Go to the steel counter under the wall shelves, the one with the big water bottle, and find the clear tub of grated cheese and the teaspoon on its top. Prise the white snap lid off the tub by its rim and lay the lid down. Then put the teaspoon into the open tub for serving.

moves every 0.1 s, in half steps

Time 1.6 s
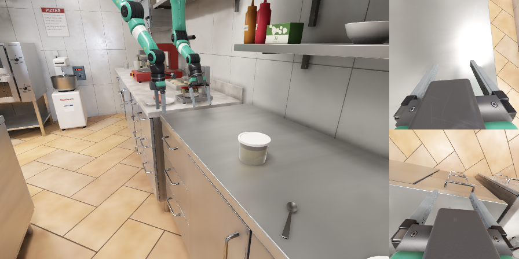C521 R454574505502600500454501589080e426463529 L506573526518588456407500462080e475489603

R500500500500500500460 L500500500500500500460
R504510502495486497460 L496498498501504498460
R508528502488464492460 L490494497500510496460
R511538505483448489460e459562549 L480488495500522491460
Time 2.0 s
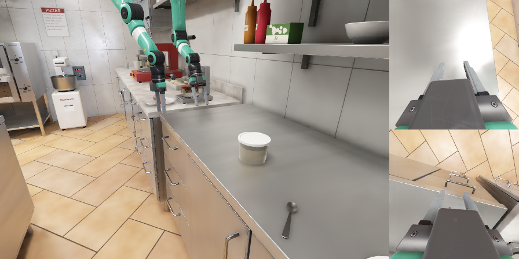C521 R455575505503600497447504585047e425464530 L505572526518588455407501464047e475489603

R510536507483446489460e450568553 L458476491500544482471
R506524510482448491467 L438462486498566472500
R501516516476440490500 L425454486496580467500
R493510523469426491500 L418450489495584464500
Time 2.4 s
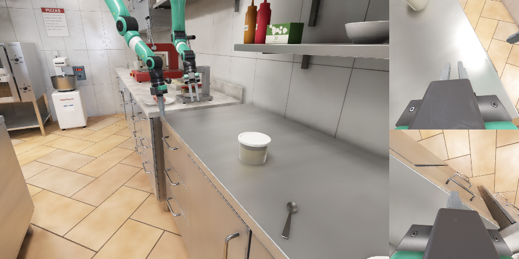C521 R456581507512598487421517558000e415477540 L495566524513585449401516501018e473489608

R484496532462414491500 L417446493496586462500
R477474538457408492500 L414442498492588461500
R467448544452406494500 L412438502491588458500
R459424549449408495500 L412436508490588457500
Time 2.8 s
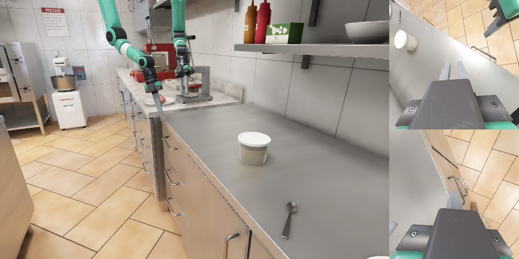C521 R451576514526593474404528505000e395488557 L481556523505581441421539547018e473488617

R451398552445410498500 L412432511486588455500
R446380552445416500500 L414430516483588456500
R445366549445424502500 L415428523482588455500
R446360543447432503500 L418426527482586455500
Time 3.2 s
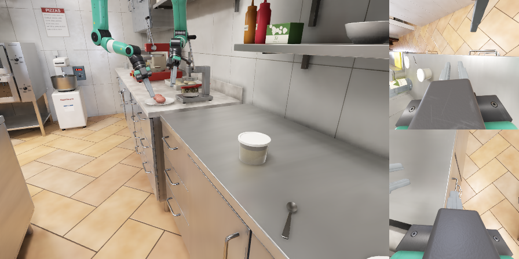C521 R442556522541583462415521452000e369488574 L466544526492575434465560572018e476486625

R451358541450440502500 L423426536480586455500
R456360536454446504500 L428426538477582456500
R467384526463460502500 L444440533480566464500
R479418516473474500500 L463458526485546475500
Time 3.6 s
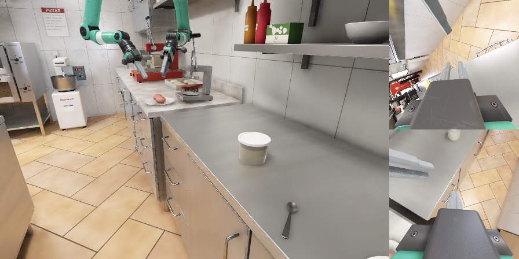C521 R434535528551574457433503426000e351480583 L455533531480570432513571569018e481483632

R491456509485486499500 L480478515491526487500
R498480504
hold
hold
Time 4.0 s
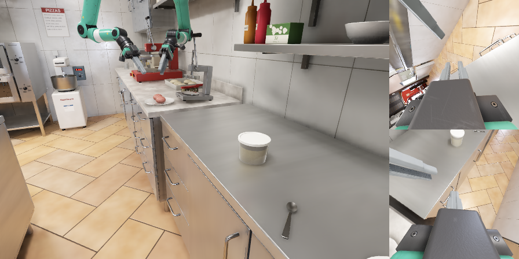C521 R433531528553572455436500423000e347478585 L453530532478569431522572566018e483483633

L503502504
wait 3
R503502504
hold
hold
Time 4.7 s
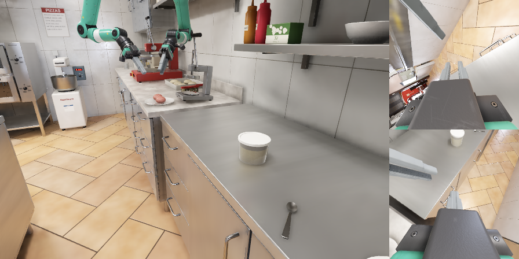C521 R433531528553572455436500423000e347478584 L452530533477569431522572565018e483482634

hold
hold
B503498504
B509495511
R502500501 B517491520
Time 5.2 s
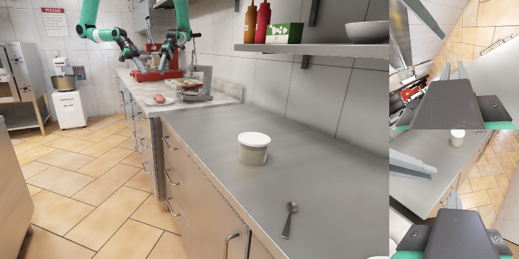C521 R434531526554572457437500422000e347478581 L453530531479569431521572566018e482482633

B525488528
B532484536
B538481544
B543479551
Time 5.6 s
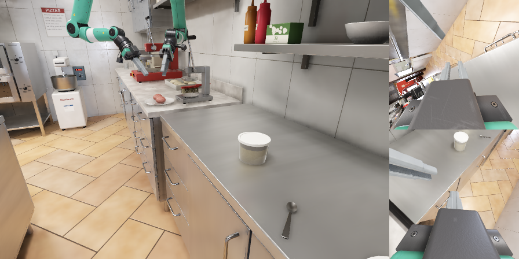C521 R440531511559572463447500415000e347478558 L458531518487569429513572568018e476482624

B549477557
B554474562
B558472566
B560471570
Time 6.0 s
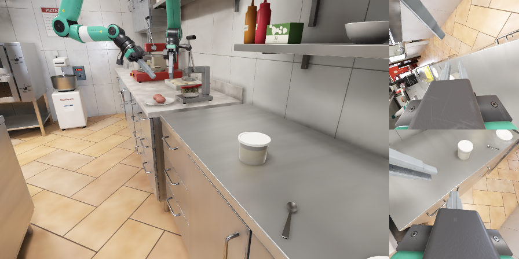C521 R453531489565572475464500407000e352478519 L470531499501569428499572569018e467482606

B563471573
B565471575
B565470576
B565470575
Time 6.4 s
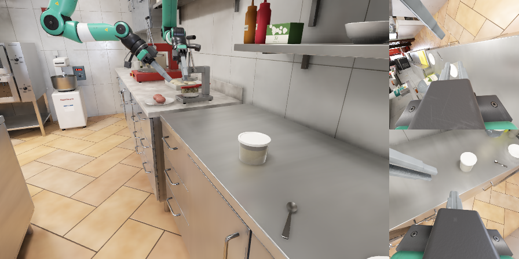C521 R474531466569572490486500401000e369478473 L488531480517569430484572567018e461482584

B564471573
B561472571
R501500502 B558473568
B554474563
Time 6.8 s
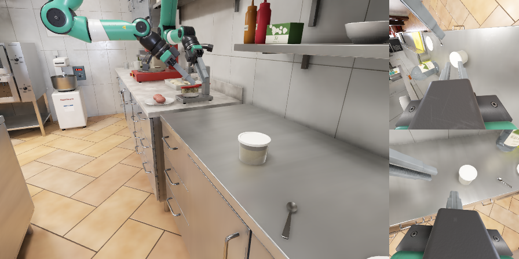C521 R497531450569572505506500400000e393478434 L509531466531569435470572562018e460482562

B550476558
B545478552
B539481545
B532484538
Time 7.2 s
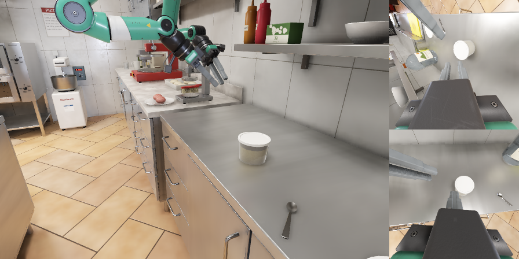C521 R516531441568572515521500402000e417478408 L525531459541569440461572557018e463482545

B525487530
B518490522
B511494513
hold
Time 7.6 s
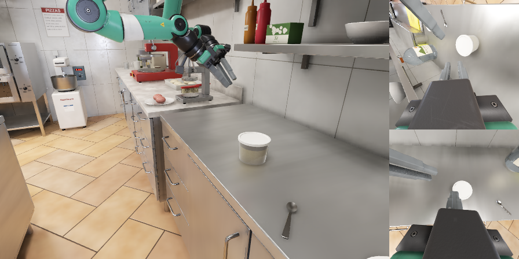C521 R524531438567572519527500404000e429478399 L531531457544569443458572555018e465482538

hold
hold
hold
hold
R500502500 L500502500
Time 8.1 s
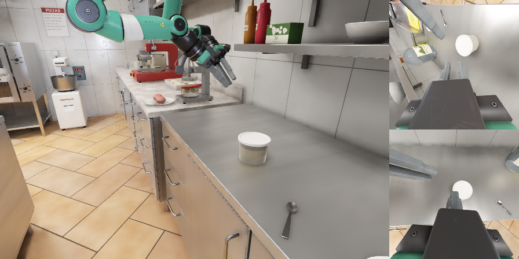C521 R523531439567572519527500404000e429478399 L531531457544569443458572555018e465482538

R500510500e500510500 L500510500e500510500
R500522500e500522500 L500522500e500522500
R500536500e500538500 L500536500e500538500
R500548500e500548500 L500548500e500548500
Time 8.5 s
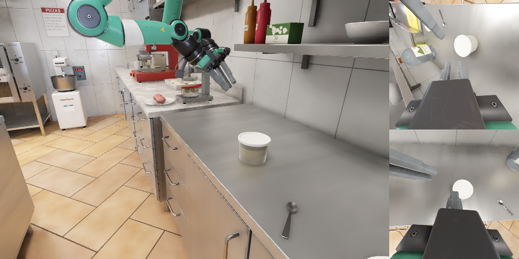C521 R523535439567572519527500404000e429481399 L531535457544569443458572555018e465485538

R500558500e500554500 L500558500e500554500
R500564500e502556500 L500566500e500556500
R500564500e502556500 L500564500e500556500
R500560500e500556500 L500560500e500554500
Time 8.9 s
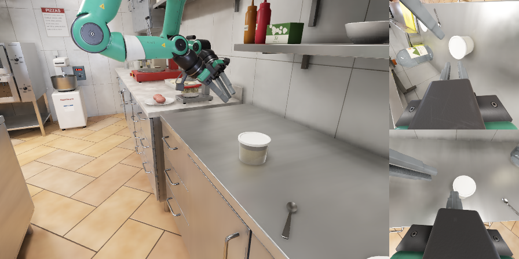C521 R523546439567572519527500404000e429490399 L531546457544569443458572555018e465495538

R500556500e500554500 L500556500e500554500
R500552500e500554500 L500552500e500554500
R500552500e500554500 L500552500e500554500
R500554500e500554500 L500554500e500554500
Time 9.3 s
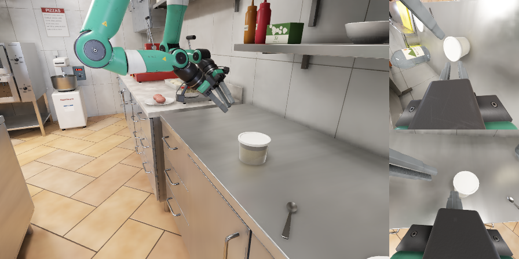C521 R523555439567572519527500404000e429499399 L531555457544569443458572555018e465504538

R500552500e500554500 L500552500e500554500
R500554500e500554500 L500554500e500554500
R500554500e500554500 L500554500e500554500
R500556500e500554500 L500554500e500554500
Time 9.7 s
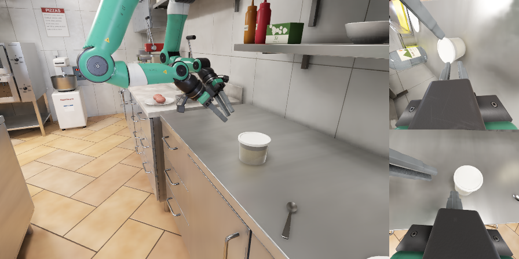C521 R523564439567572519527500404000e429509399 L531564457544569443458572555018e465513538

R500554500e500554500 L500554500e500554500
R500552500e500554500 L500552500e500554500
R500552500e500554500 L500554500e500554500
R500552500e500554500 L500552500e500554500
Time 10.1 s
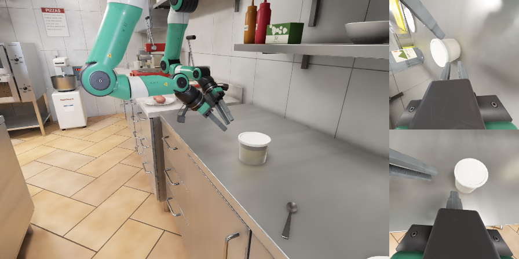C521 R523572439567572519527500404000e429518399 L531572457544569443458572555018e465522538

R500554500e500554500 L500554500e500554500
R500554500e500554500 L500552500e500554500
R500550500e500554500 L500550500e500554500
R500544500e500554500 L500544500e500554500
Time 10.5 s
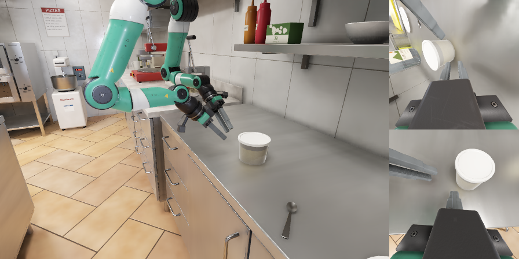C521 R523582439567572519527500404000e429527399 L531582457544569443458572555018e465531538

R500532500e498544498 L500534500e500544500
R500520500e500528500 L500520500e500528500
hold
hold
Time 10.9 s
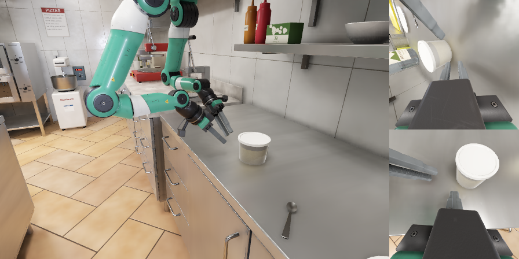C521 R523585439567572519527500404000e429532399 L531585457544569443458572555018e465537538

hold
R501504504502498500500 L503506504500498498500
R504506514502494498500 L511510508497494494500
R515508532507484491500 L531520518490488485500
R530508550512476484500 L550526523482480472500
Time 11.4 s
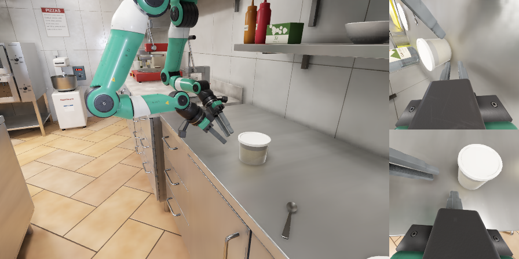C521 R524586441567571522530501405000e429533399 L533586458548567443458574552018e464536539

R548502551514474472500 L559514513468482462500
R561494541515480463500 L554494494457490454500
R558488520511488466500 L541470474450498451500
R547488503506496473500 L523454462446508454500
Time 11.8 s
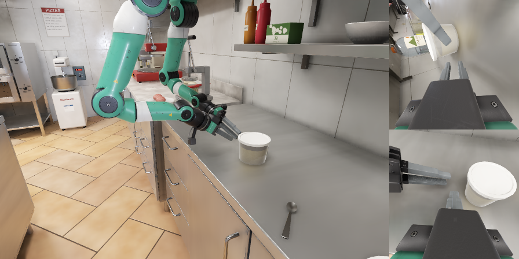C521 R533586448575556536542502409000e431535406 L542587458565540435475591532018e463537537

L500446460445516458500
L482450460448524465500
R504500497 L473462470462522477500
L477476479476516487500
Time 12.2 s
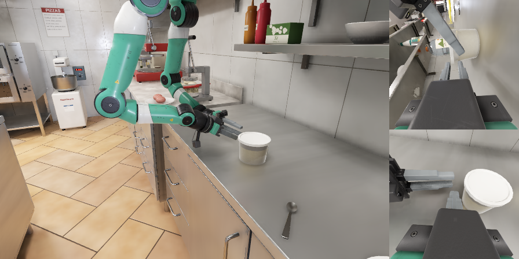C521 R536585448578550537543500410000e432536408 L541579452563506423497600505018e465539531

hold
L493494497495504497500
hold
hold
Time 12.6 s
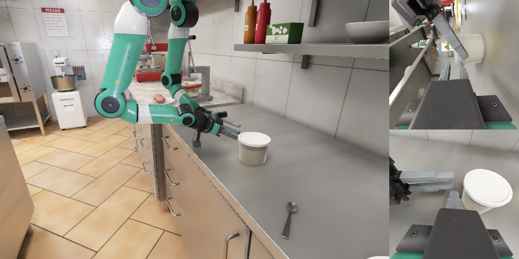C521 R536585447578550537543500410000e432536408 L540577450560500420500600500018e466539530

L500500500
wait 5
R500500498
hold
hold
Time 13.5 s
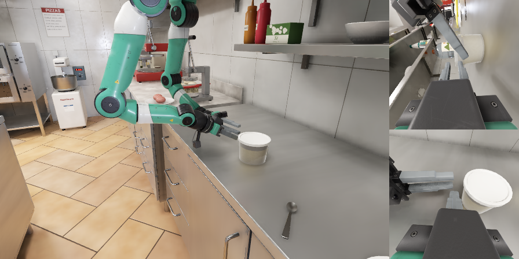C521 R536585447578550537543500410000e432536408 L540577451560500420500600500018e466539530

hold
hold
R504508499502496498500 L501502494
R510516497503492495500 L502502486
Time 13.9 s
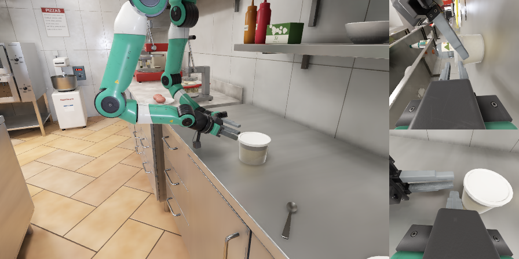C521 R537585447578550538544500410000e432536409 L540578450560500420500600500018e466539530

R519524493505488491500 L502504471
R527526492506484489500 L502506461
R530520496504484489500 L504506463
R529512502503484491500 L507504469
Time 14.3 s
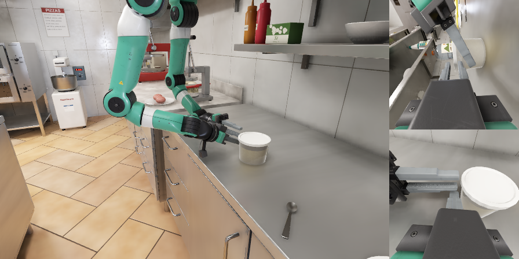C521 R541590446577545546551500414000e436538417 L540578444560500420500600500018e471541530

R521506505 L509502478
L508502487
R504504501500496500500 L505500493
hold
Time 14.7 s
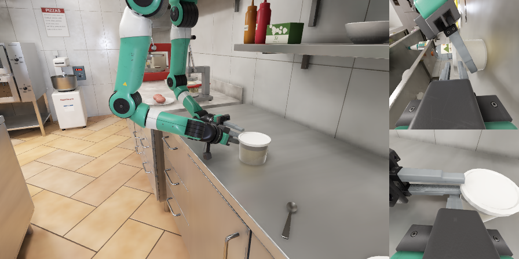C521 R543590447576544549554500416000e440540418 L541579442560500420500600500018e473541529

hold
L500500498498500500482
hold
hold
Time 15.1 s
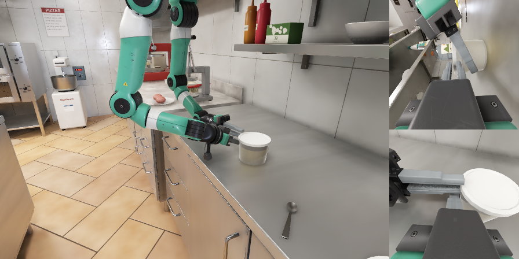C521 R543591447575544549555500416000e440540419 L541578442560500420500600500005e474541528

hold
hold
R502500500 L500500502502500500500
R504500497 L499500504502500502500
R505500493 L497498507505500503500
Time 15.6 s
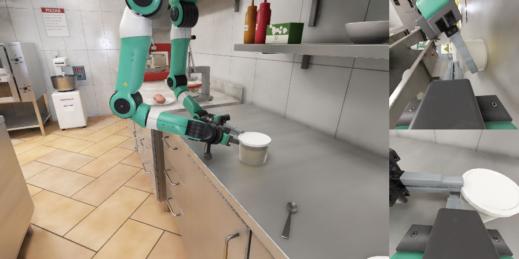C521 R543591447575544549555500416000e440540419 L541578442560500420500600500002e473541529

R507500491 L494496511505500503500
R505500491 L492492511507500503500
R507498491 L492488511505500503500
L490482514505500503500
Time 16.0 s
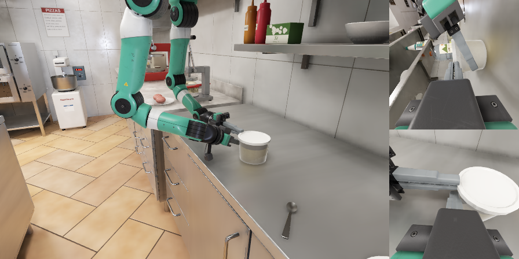C521 R543591446575544550555500417000e441540419 L541577443560504420498600503002e471540531

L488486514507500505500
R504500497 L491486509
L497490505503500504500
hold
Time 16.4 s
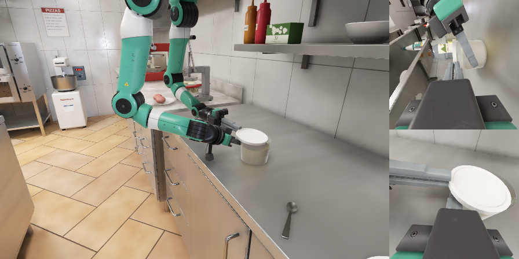C521 R544590445575544549555500416000e442540420 L539575445560508421495600506003e468539534

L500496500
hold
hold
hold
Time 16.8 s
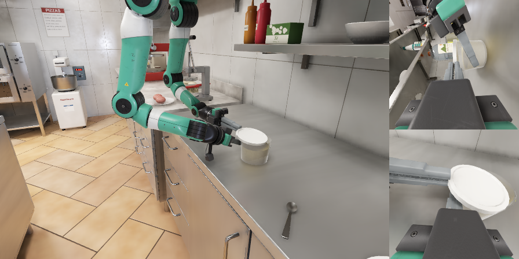C521 R544590445575544549555500416000e442540420 L539575445560508421494600506003e468539535

R492496499500502502500 L498496502502500500500
R482492499500504502500 L497490507
R461484494499510504500 L492478526504496499500
R441478485497518505530 L487470550504492499500
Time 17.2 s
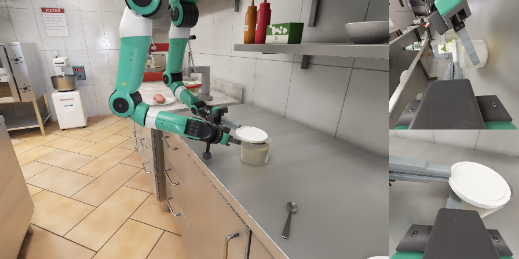C521 R542589445576545547553500415000e438539420 L539573446560509421494600508002e467538536

R426472455495532505500 L482464582504486499500
R422468423494544503500 L475470605506480499500
R423456394496556501500 L469484618507476503500e421444550
R430442383496560499500 L463506617507476507500e428444545
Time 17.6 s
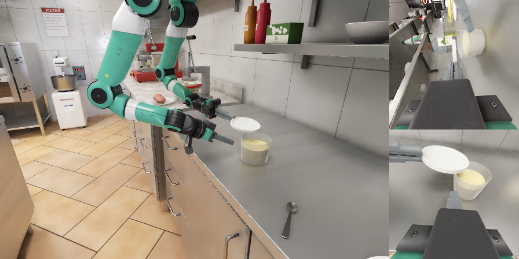C521 R529584434583548529533499406000e422531422 L535569462567513427493599511002e455531544

R455418391497556494500 L460544597510480515500
R488400411497544492500e468460572 L460578571511488519500
R532400447497522492500e498496516 L468592543513494518500e484496490
R566410480497502494500e528528473 L477592522513500516500e499508482
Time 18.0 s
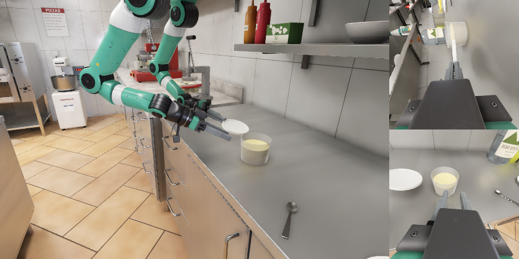C521 R525569419589546505508497400030e414523433 L528578475572523434483597516002e449526547

R586426517498484500500 L485578508510502513500
R591438555497470507500 L492558503507502509500
R564456585498464510500 L496538501
R512476607501462510500
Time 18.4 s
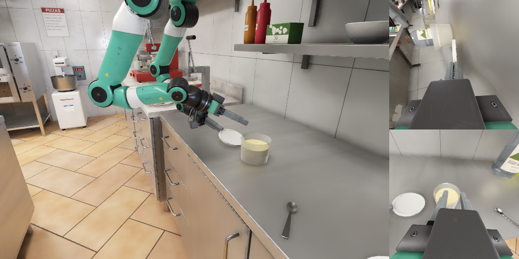C521 R539558426586548517521495402030e425533421 L526589476570530435478595520002e450528545

R469492600505466509500
R453500574507476505500
R460502542507486503500
R477502522
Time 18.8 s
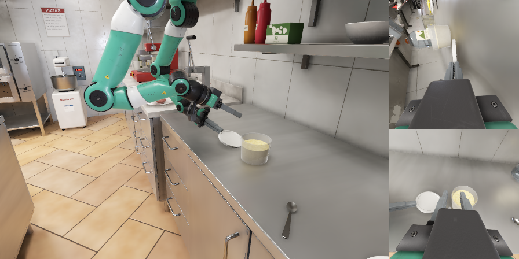C521 R534557439581550531536499407030e424532412 L526590476570530435478595521002e451528545

hold
hold
hold
R513492504503500493500 L500504500502500502518
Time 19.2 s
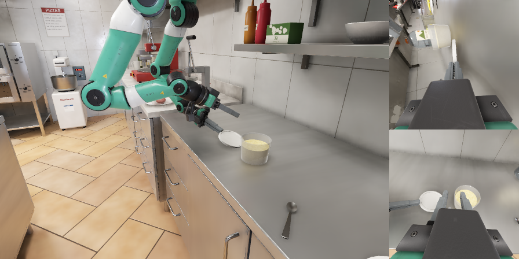C521 R532557440580550532537500407030e423531411 L526590476570530435478595521002e450528545

R531482507510500486500 L500506500
R566460510520504473500 L502512500505500505500
R598440507530508459500 L502516500507500507500e499502494
R620424490537516450500 L502518500507500509500e497502494
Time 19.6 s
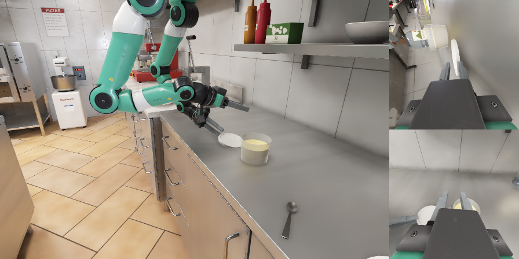C521 R544550442588532535535506407030e427534413 L526592476569535436475594524020e451528545

R624418465538524446500 L496516503507500509500
R620420435539534450500 L486510512
R610426411536542454500 L473498522
R598438388534548460500 L462470532497502496500e489466546
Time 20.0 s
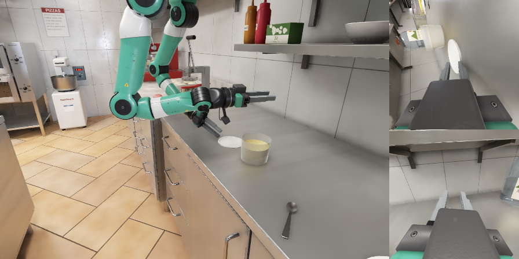C521 R564537432598499521521518404030e441540416 L523593479568538437472592526020e449527545

R586450374533552465500 L459440539491504493500e490452568
R574466359532554471500 L463412548488502488500e497438585
R562482349531556477500 L472396555488500486540
R548500339528560486500 L483404551490498487540
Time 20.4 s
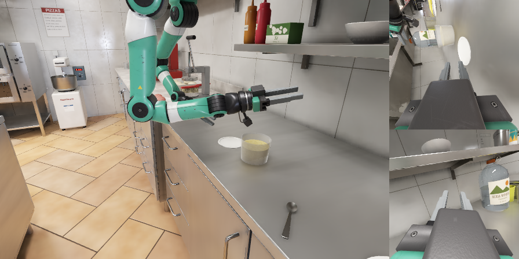C521 R576531409598481489496534406030e453543417 L517579486569531434478595521024e447518557

R538518336529562492500 L492422542492498489540
R528534338530564497500 L498452527495498493540
R516546340531564501500 L500476512495498497535
R505560344532566509500
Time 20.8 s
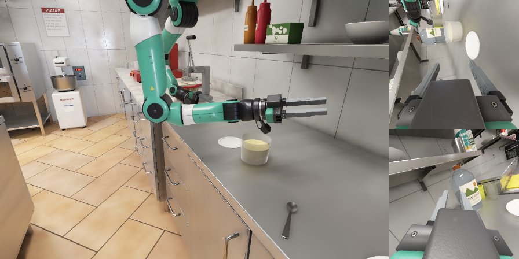C521 R581535386589482457470548418030e465543417 L517571491570526434481596518074e448511565

R493572349533566515500
R481586359536566521500 L502500500
R470598369536566527500
R456610381541566532500
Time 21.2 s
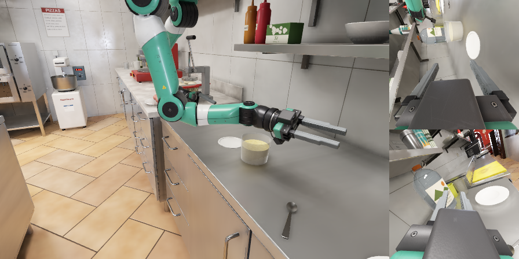C521 R578550359564505423435557450030e477542416 L517571491571526434481597517080e448511565

R446620397544564540500
R433626419549562545500
R427626442552558549500
R421618472556554552500
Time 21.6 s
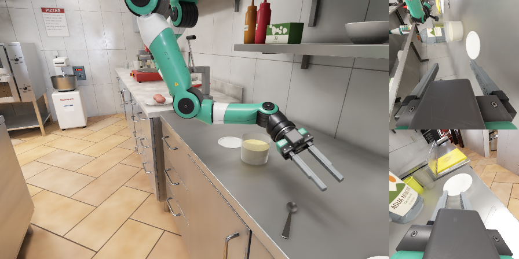C521 R567571345528539413411545492030e490538412 L517571491571526434481597517080e448511565

R417608496559548554500
R416592521561542555500
R421576536561536554500
R437552540551526543500
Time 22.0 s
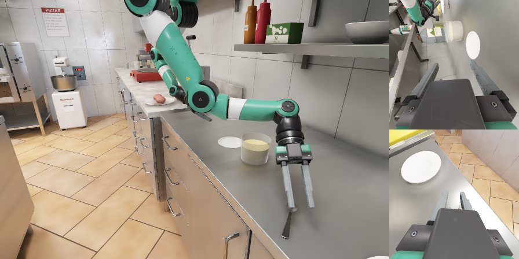C521 R554586348491570429404513524030e501533408 L517571491571526434481597517080e448511565

R456530533537518529500
R477514520521510517500
hold
hold
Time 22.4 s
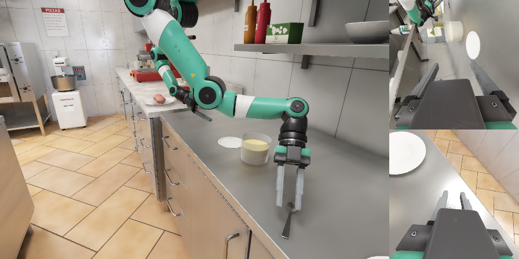C521 R550589351480577439405500531030e506529406 L517571491571526434481597517080e448511565

hold
hold
R499504496
R499510492
R496522484
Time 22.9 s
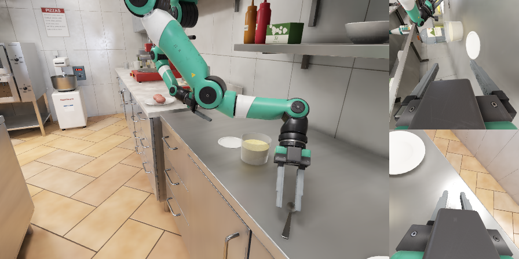C521 R550589351480577439405499531030e506529405 L517571491571526434481597517080e448511565

R493532479
R492536477500498500500
R495536481
R496530486
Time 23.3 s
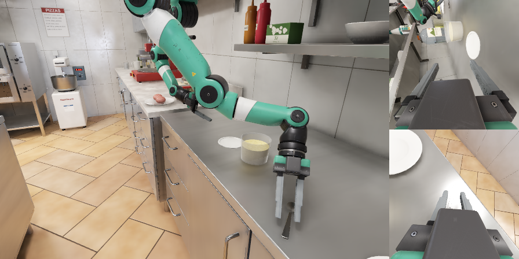C521 R548595347480577439405499531030e507528403 L517571491571526434481597517080e448511565

R499526492
R499518496
R500512498
hold
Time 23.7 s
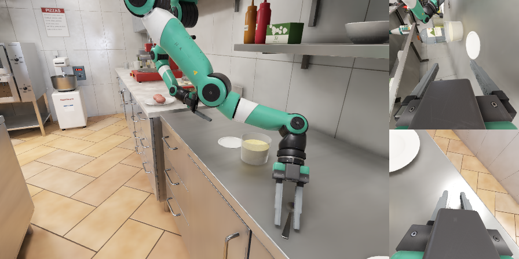C521 R548598346480577439405499530030e509527402 L517571491571526434481597517080e448511565

hold
hold
R500502500500500500470
hold
hold
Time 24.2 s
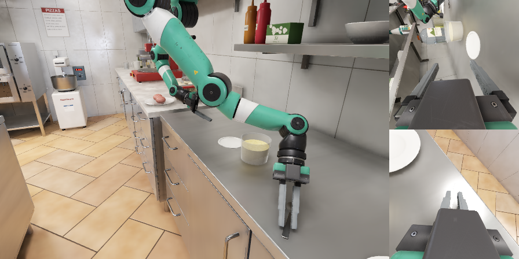C521 R549598346480577439405500530011e509527402 L517571491571526434481597517080e448511565

R496502501500500500500
hold
R498496500
R498490500
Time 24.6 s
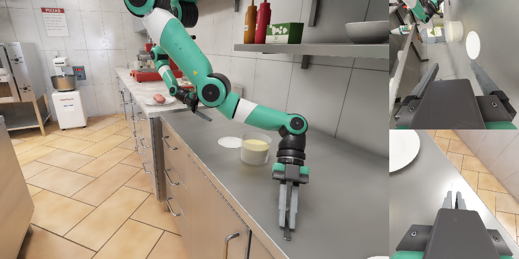C521 R548598346481577439405500530011e508527402 L517571491571526434481597517080e448511565

R501470506500496500500
R504454516498490500500
R511444543496476499500
R515444573494462499500
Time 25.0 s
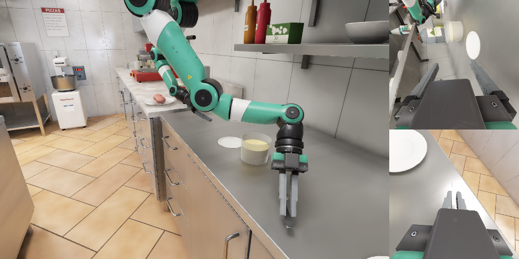C521 R549591350486576437402501522011e503531405 L517571491571526434481597517080e448511565

R518442594490450500500
R520440606488444500500
R523436612488442498500
R523436614488440498500
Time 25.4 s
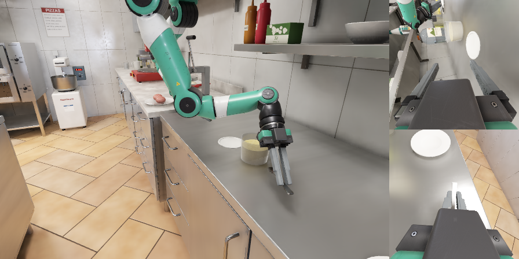C521 R553581368508572431400502490011e490539415 L517571491571526434481597517080e448511565

R526436615488438498500
R528438617487436496500
R530442619487434496500
R533448622487432494500
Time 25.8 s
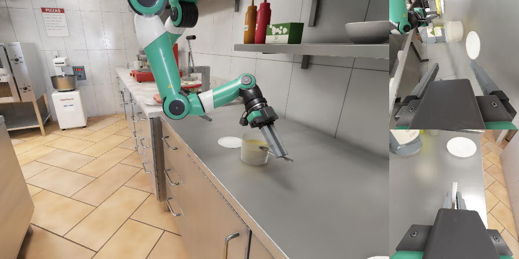C521 R558571387535567434411502455011e479542419 L517571491571526434481597517080e448511565

R531458625487430494500
R529468625487430492500
R523480624487428492500
R519492623488428490500
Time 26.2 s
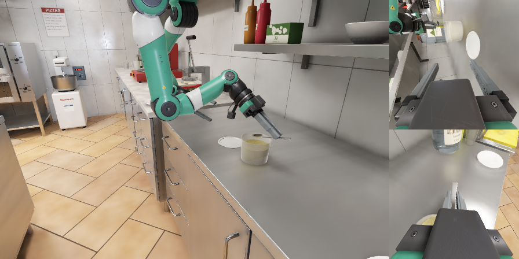C521 R562565408561560449436500424011e471543420 L517571491571526434481597517080e448511565

R508504618493430491500
R500512609495434491500
R494514582497450492500
R494512555499466494500
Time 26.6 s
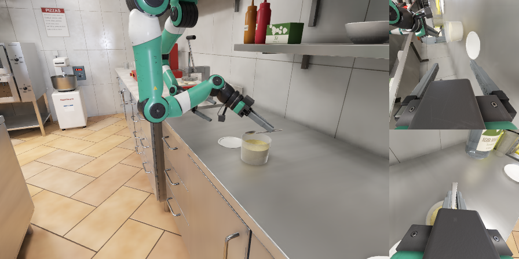C521 R562567424578555471465500406011e461543416 L517571491571526434481597517080e448511565

R496506529500482498500
hold
hold
hold
hold
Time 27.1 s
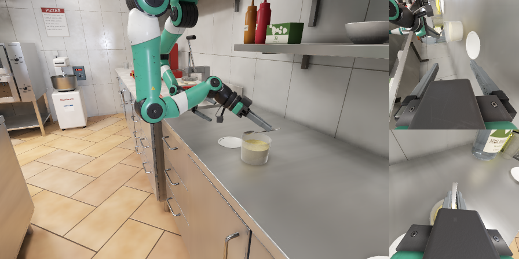C521 R562568427580555475470500405011e459543415 L517571491571526434481597517080e448511565

R500508500500500498500
R500514502499500494500
R499526504497500490500
R499534506496500488500
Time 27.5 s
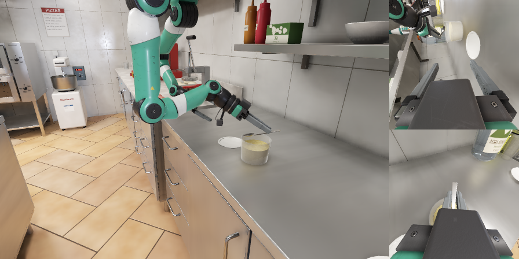C521 R562569427581552474470500405011e459543414 L517571491571526434481597517080e448511565

R499536504
R498530502
R500522500500500498500
R500514500
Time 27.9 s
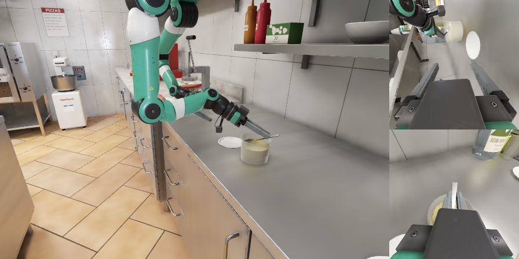C521 R562575428583549474470500405011e458543414 L517571491571526434481597517080e448511565

R500508500
hold
hold
hold
R500500500500500500515
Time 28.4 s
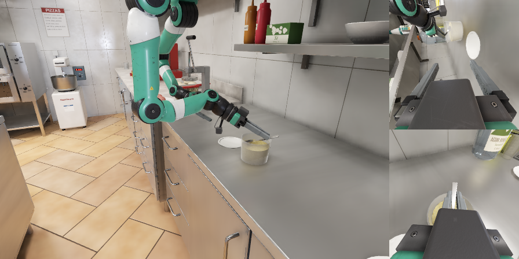C521 R562576428583549474470500405011e458543414 L517571491571526434481597517080e448511565

hold
hold
hold
R498496500
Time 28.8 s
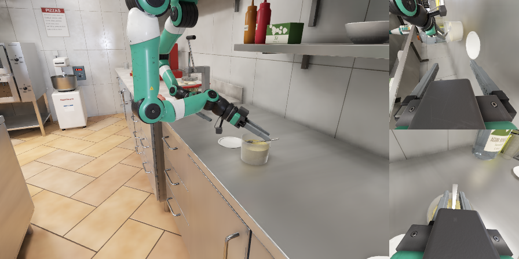C521 R562576428583549474470500405026e458543414 L517571491571526434481597517080e448511565

R496490501
R488476502
R478458503500500502500
R458442500504502512540
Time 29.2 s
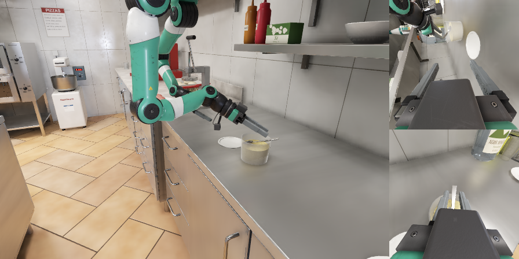C521 R559571428583549474470500405026e457543413 L517571491571526434481597517080e448511565

R433434496508502525540
R422440494511502533540
R429456499508498529535
R452474501505496521500
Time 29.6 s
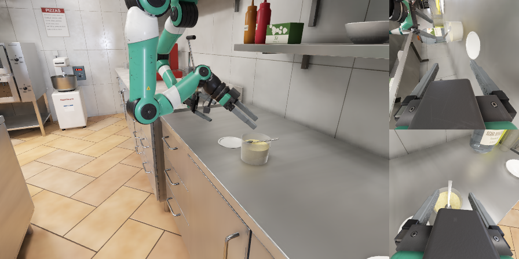C521 R548562427574563476470500405080e455543411 L517571491571526434481597517080e448511565

R474488502
hold
hold
hold
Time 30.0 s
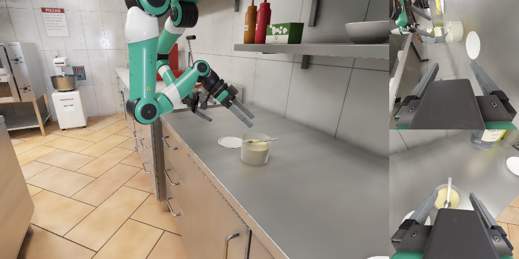C521 R545561427572566478471500404080e455543411 L517571491571526434481597517080e448511565

hold
hold
hold
hold
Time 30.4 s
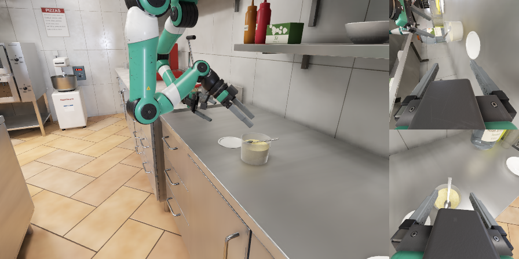C521 R545561428572566478470500404080e455543411 L517571491571526434481597517080e448511565

hold
hold
hold
hold
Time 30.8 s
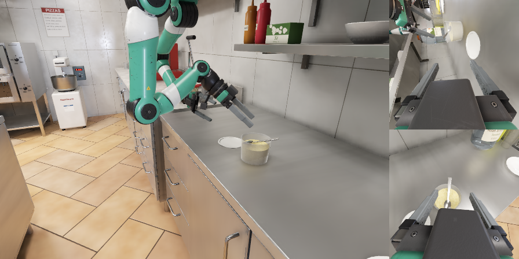C521 R545561428572566478470500404080e455543411 L517571491571526434481597517080e448511565

done
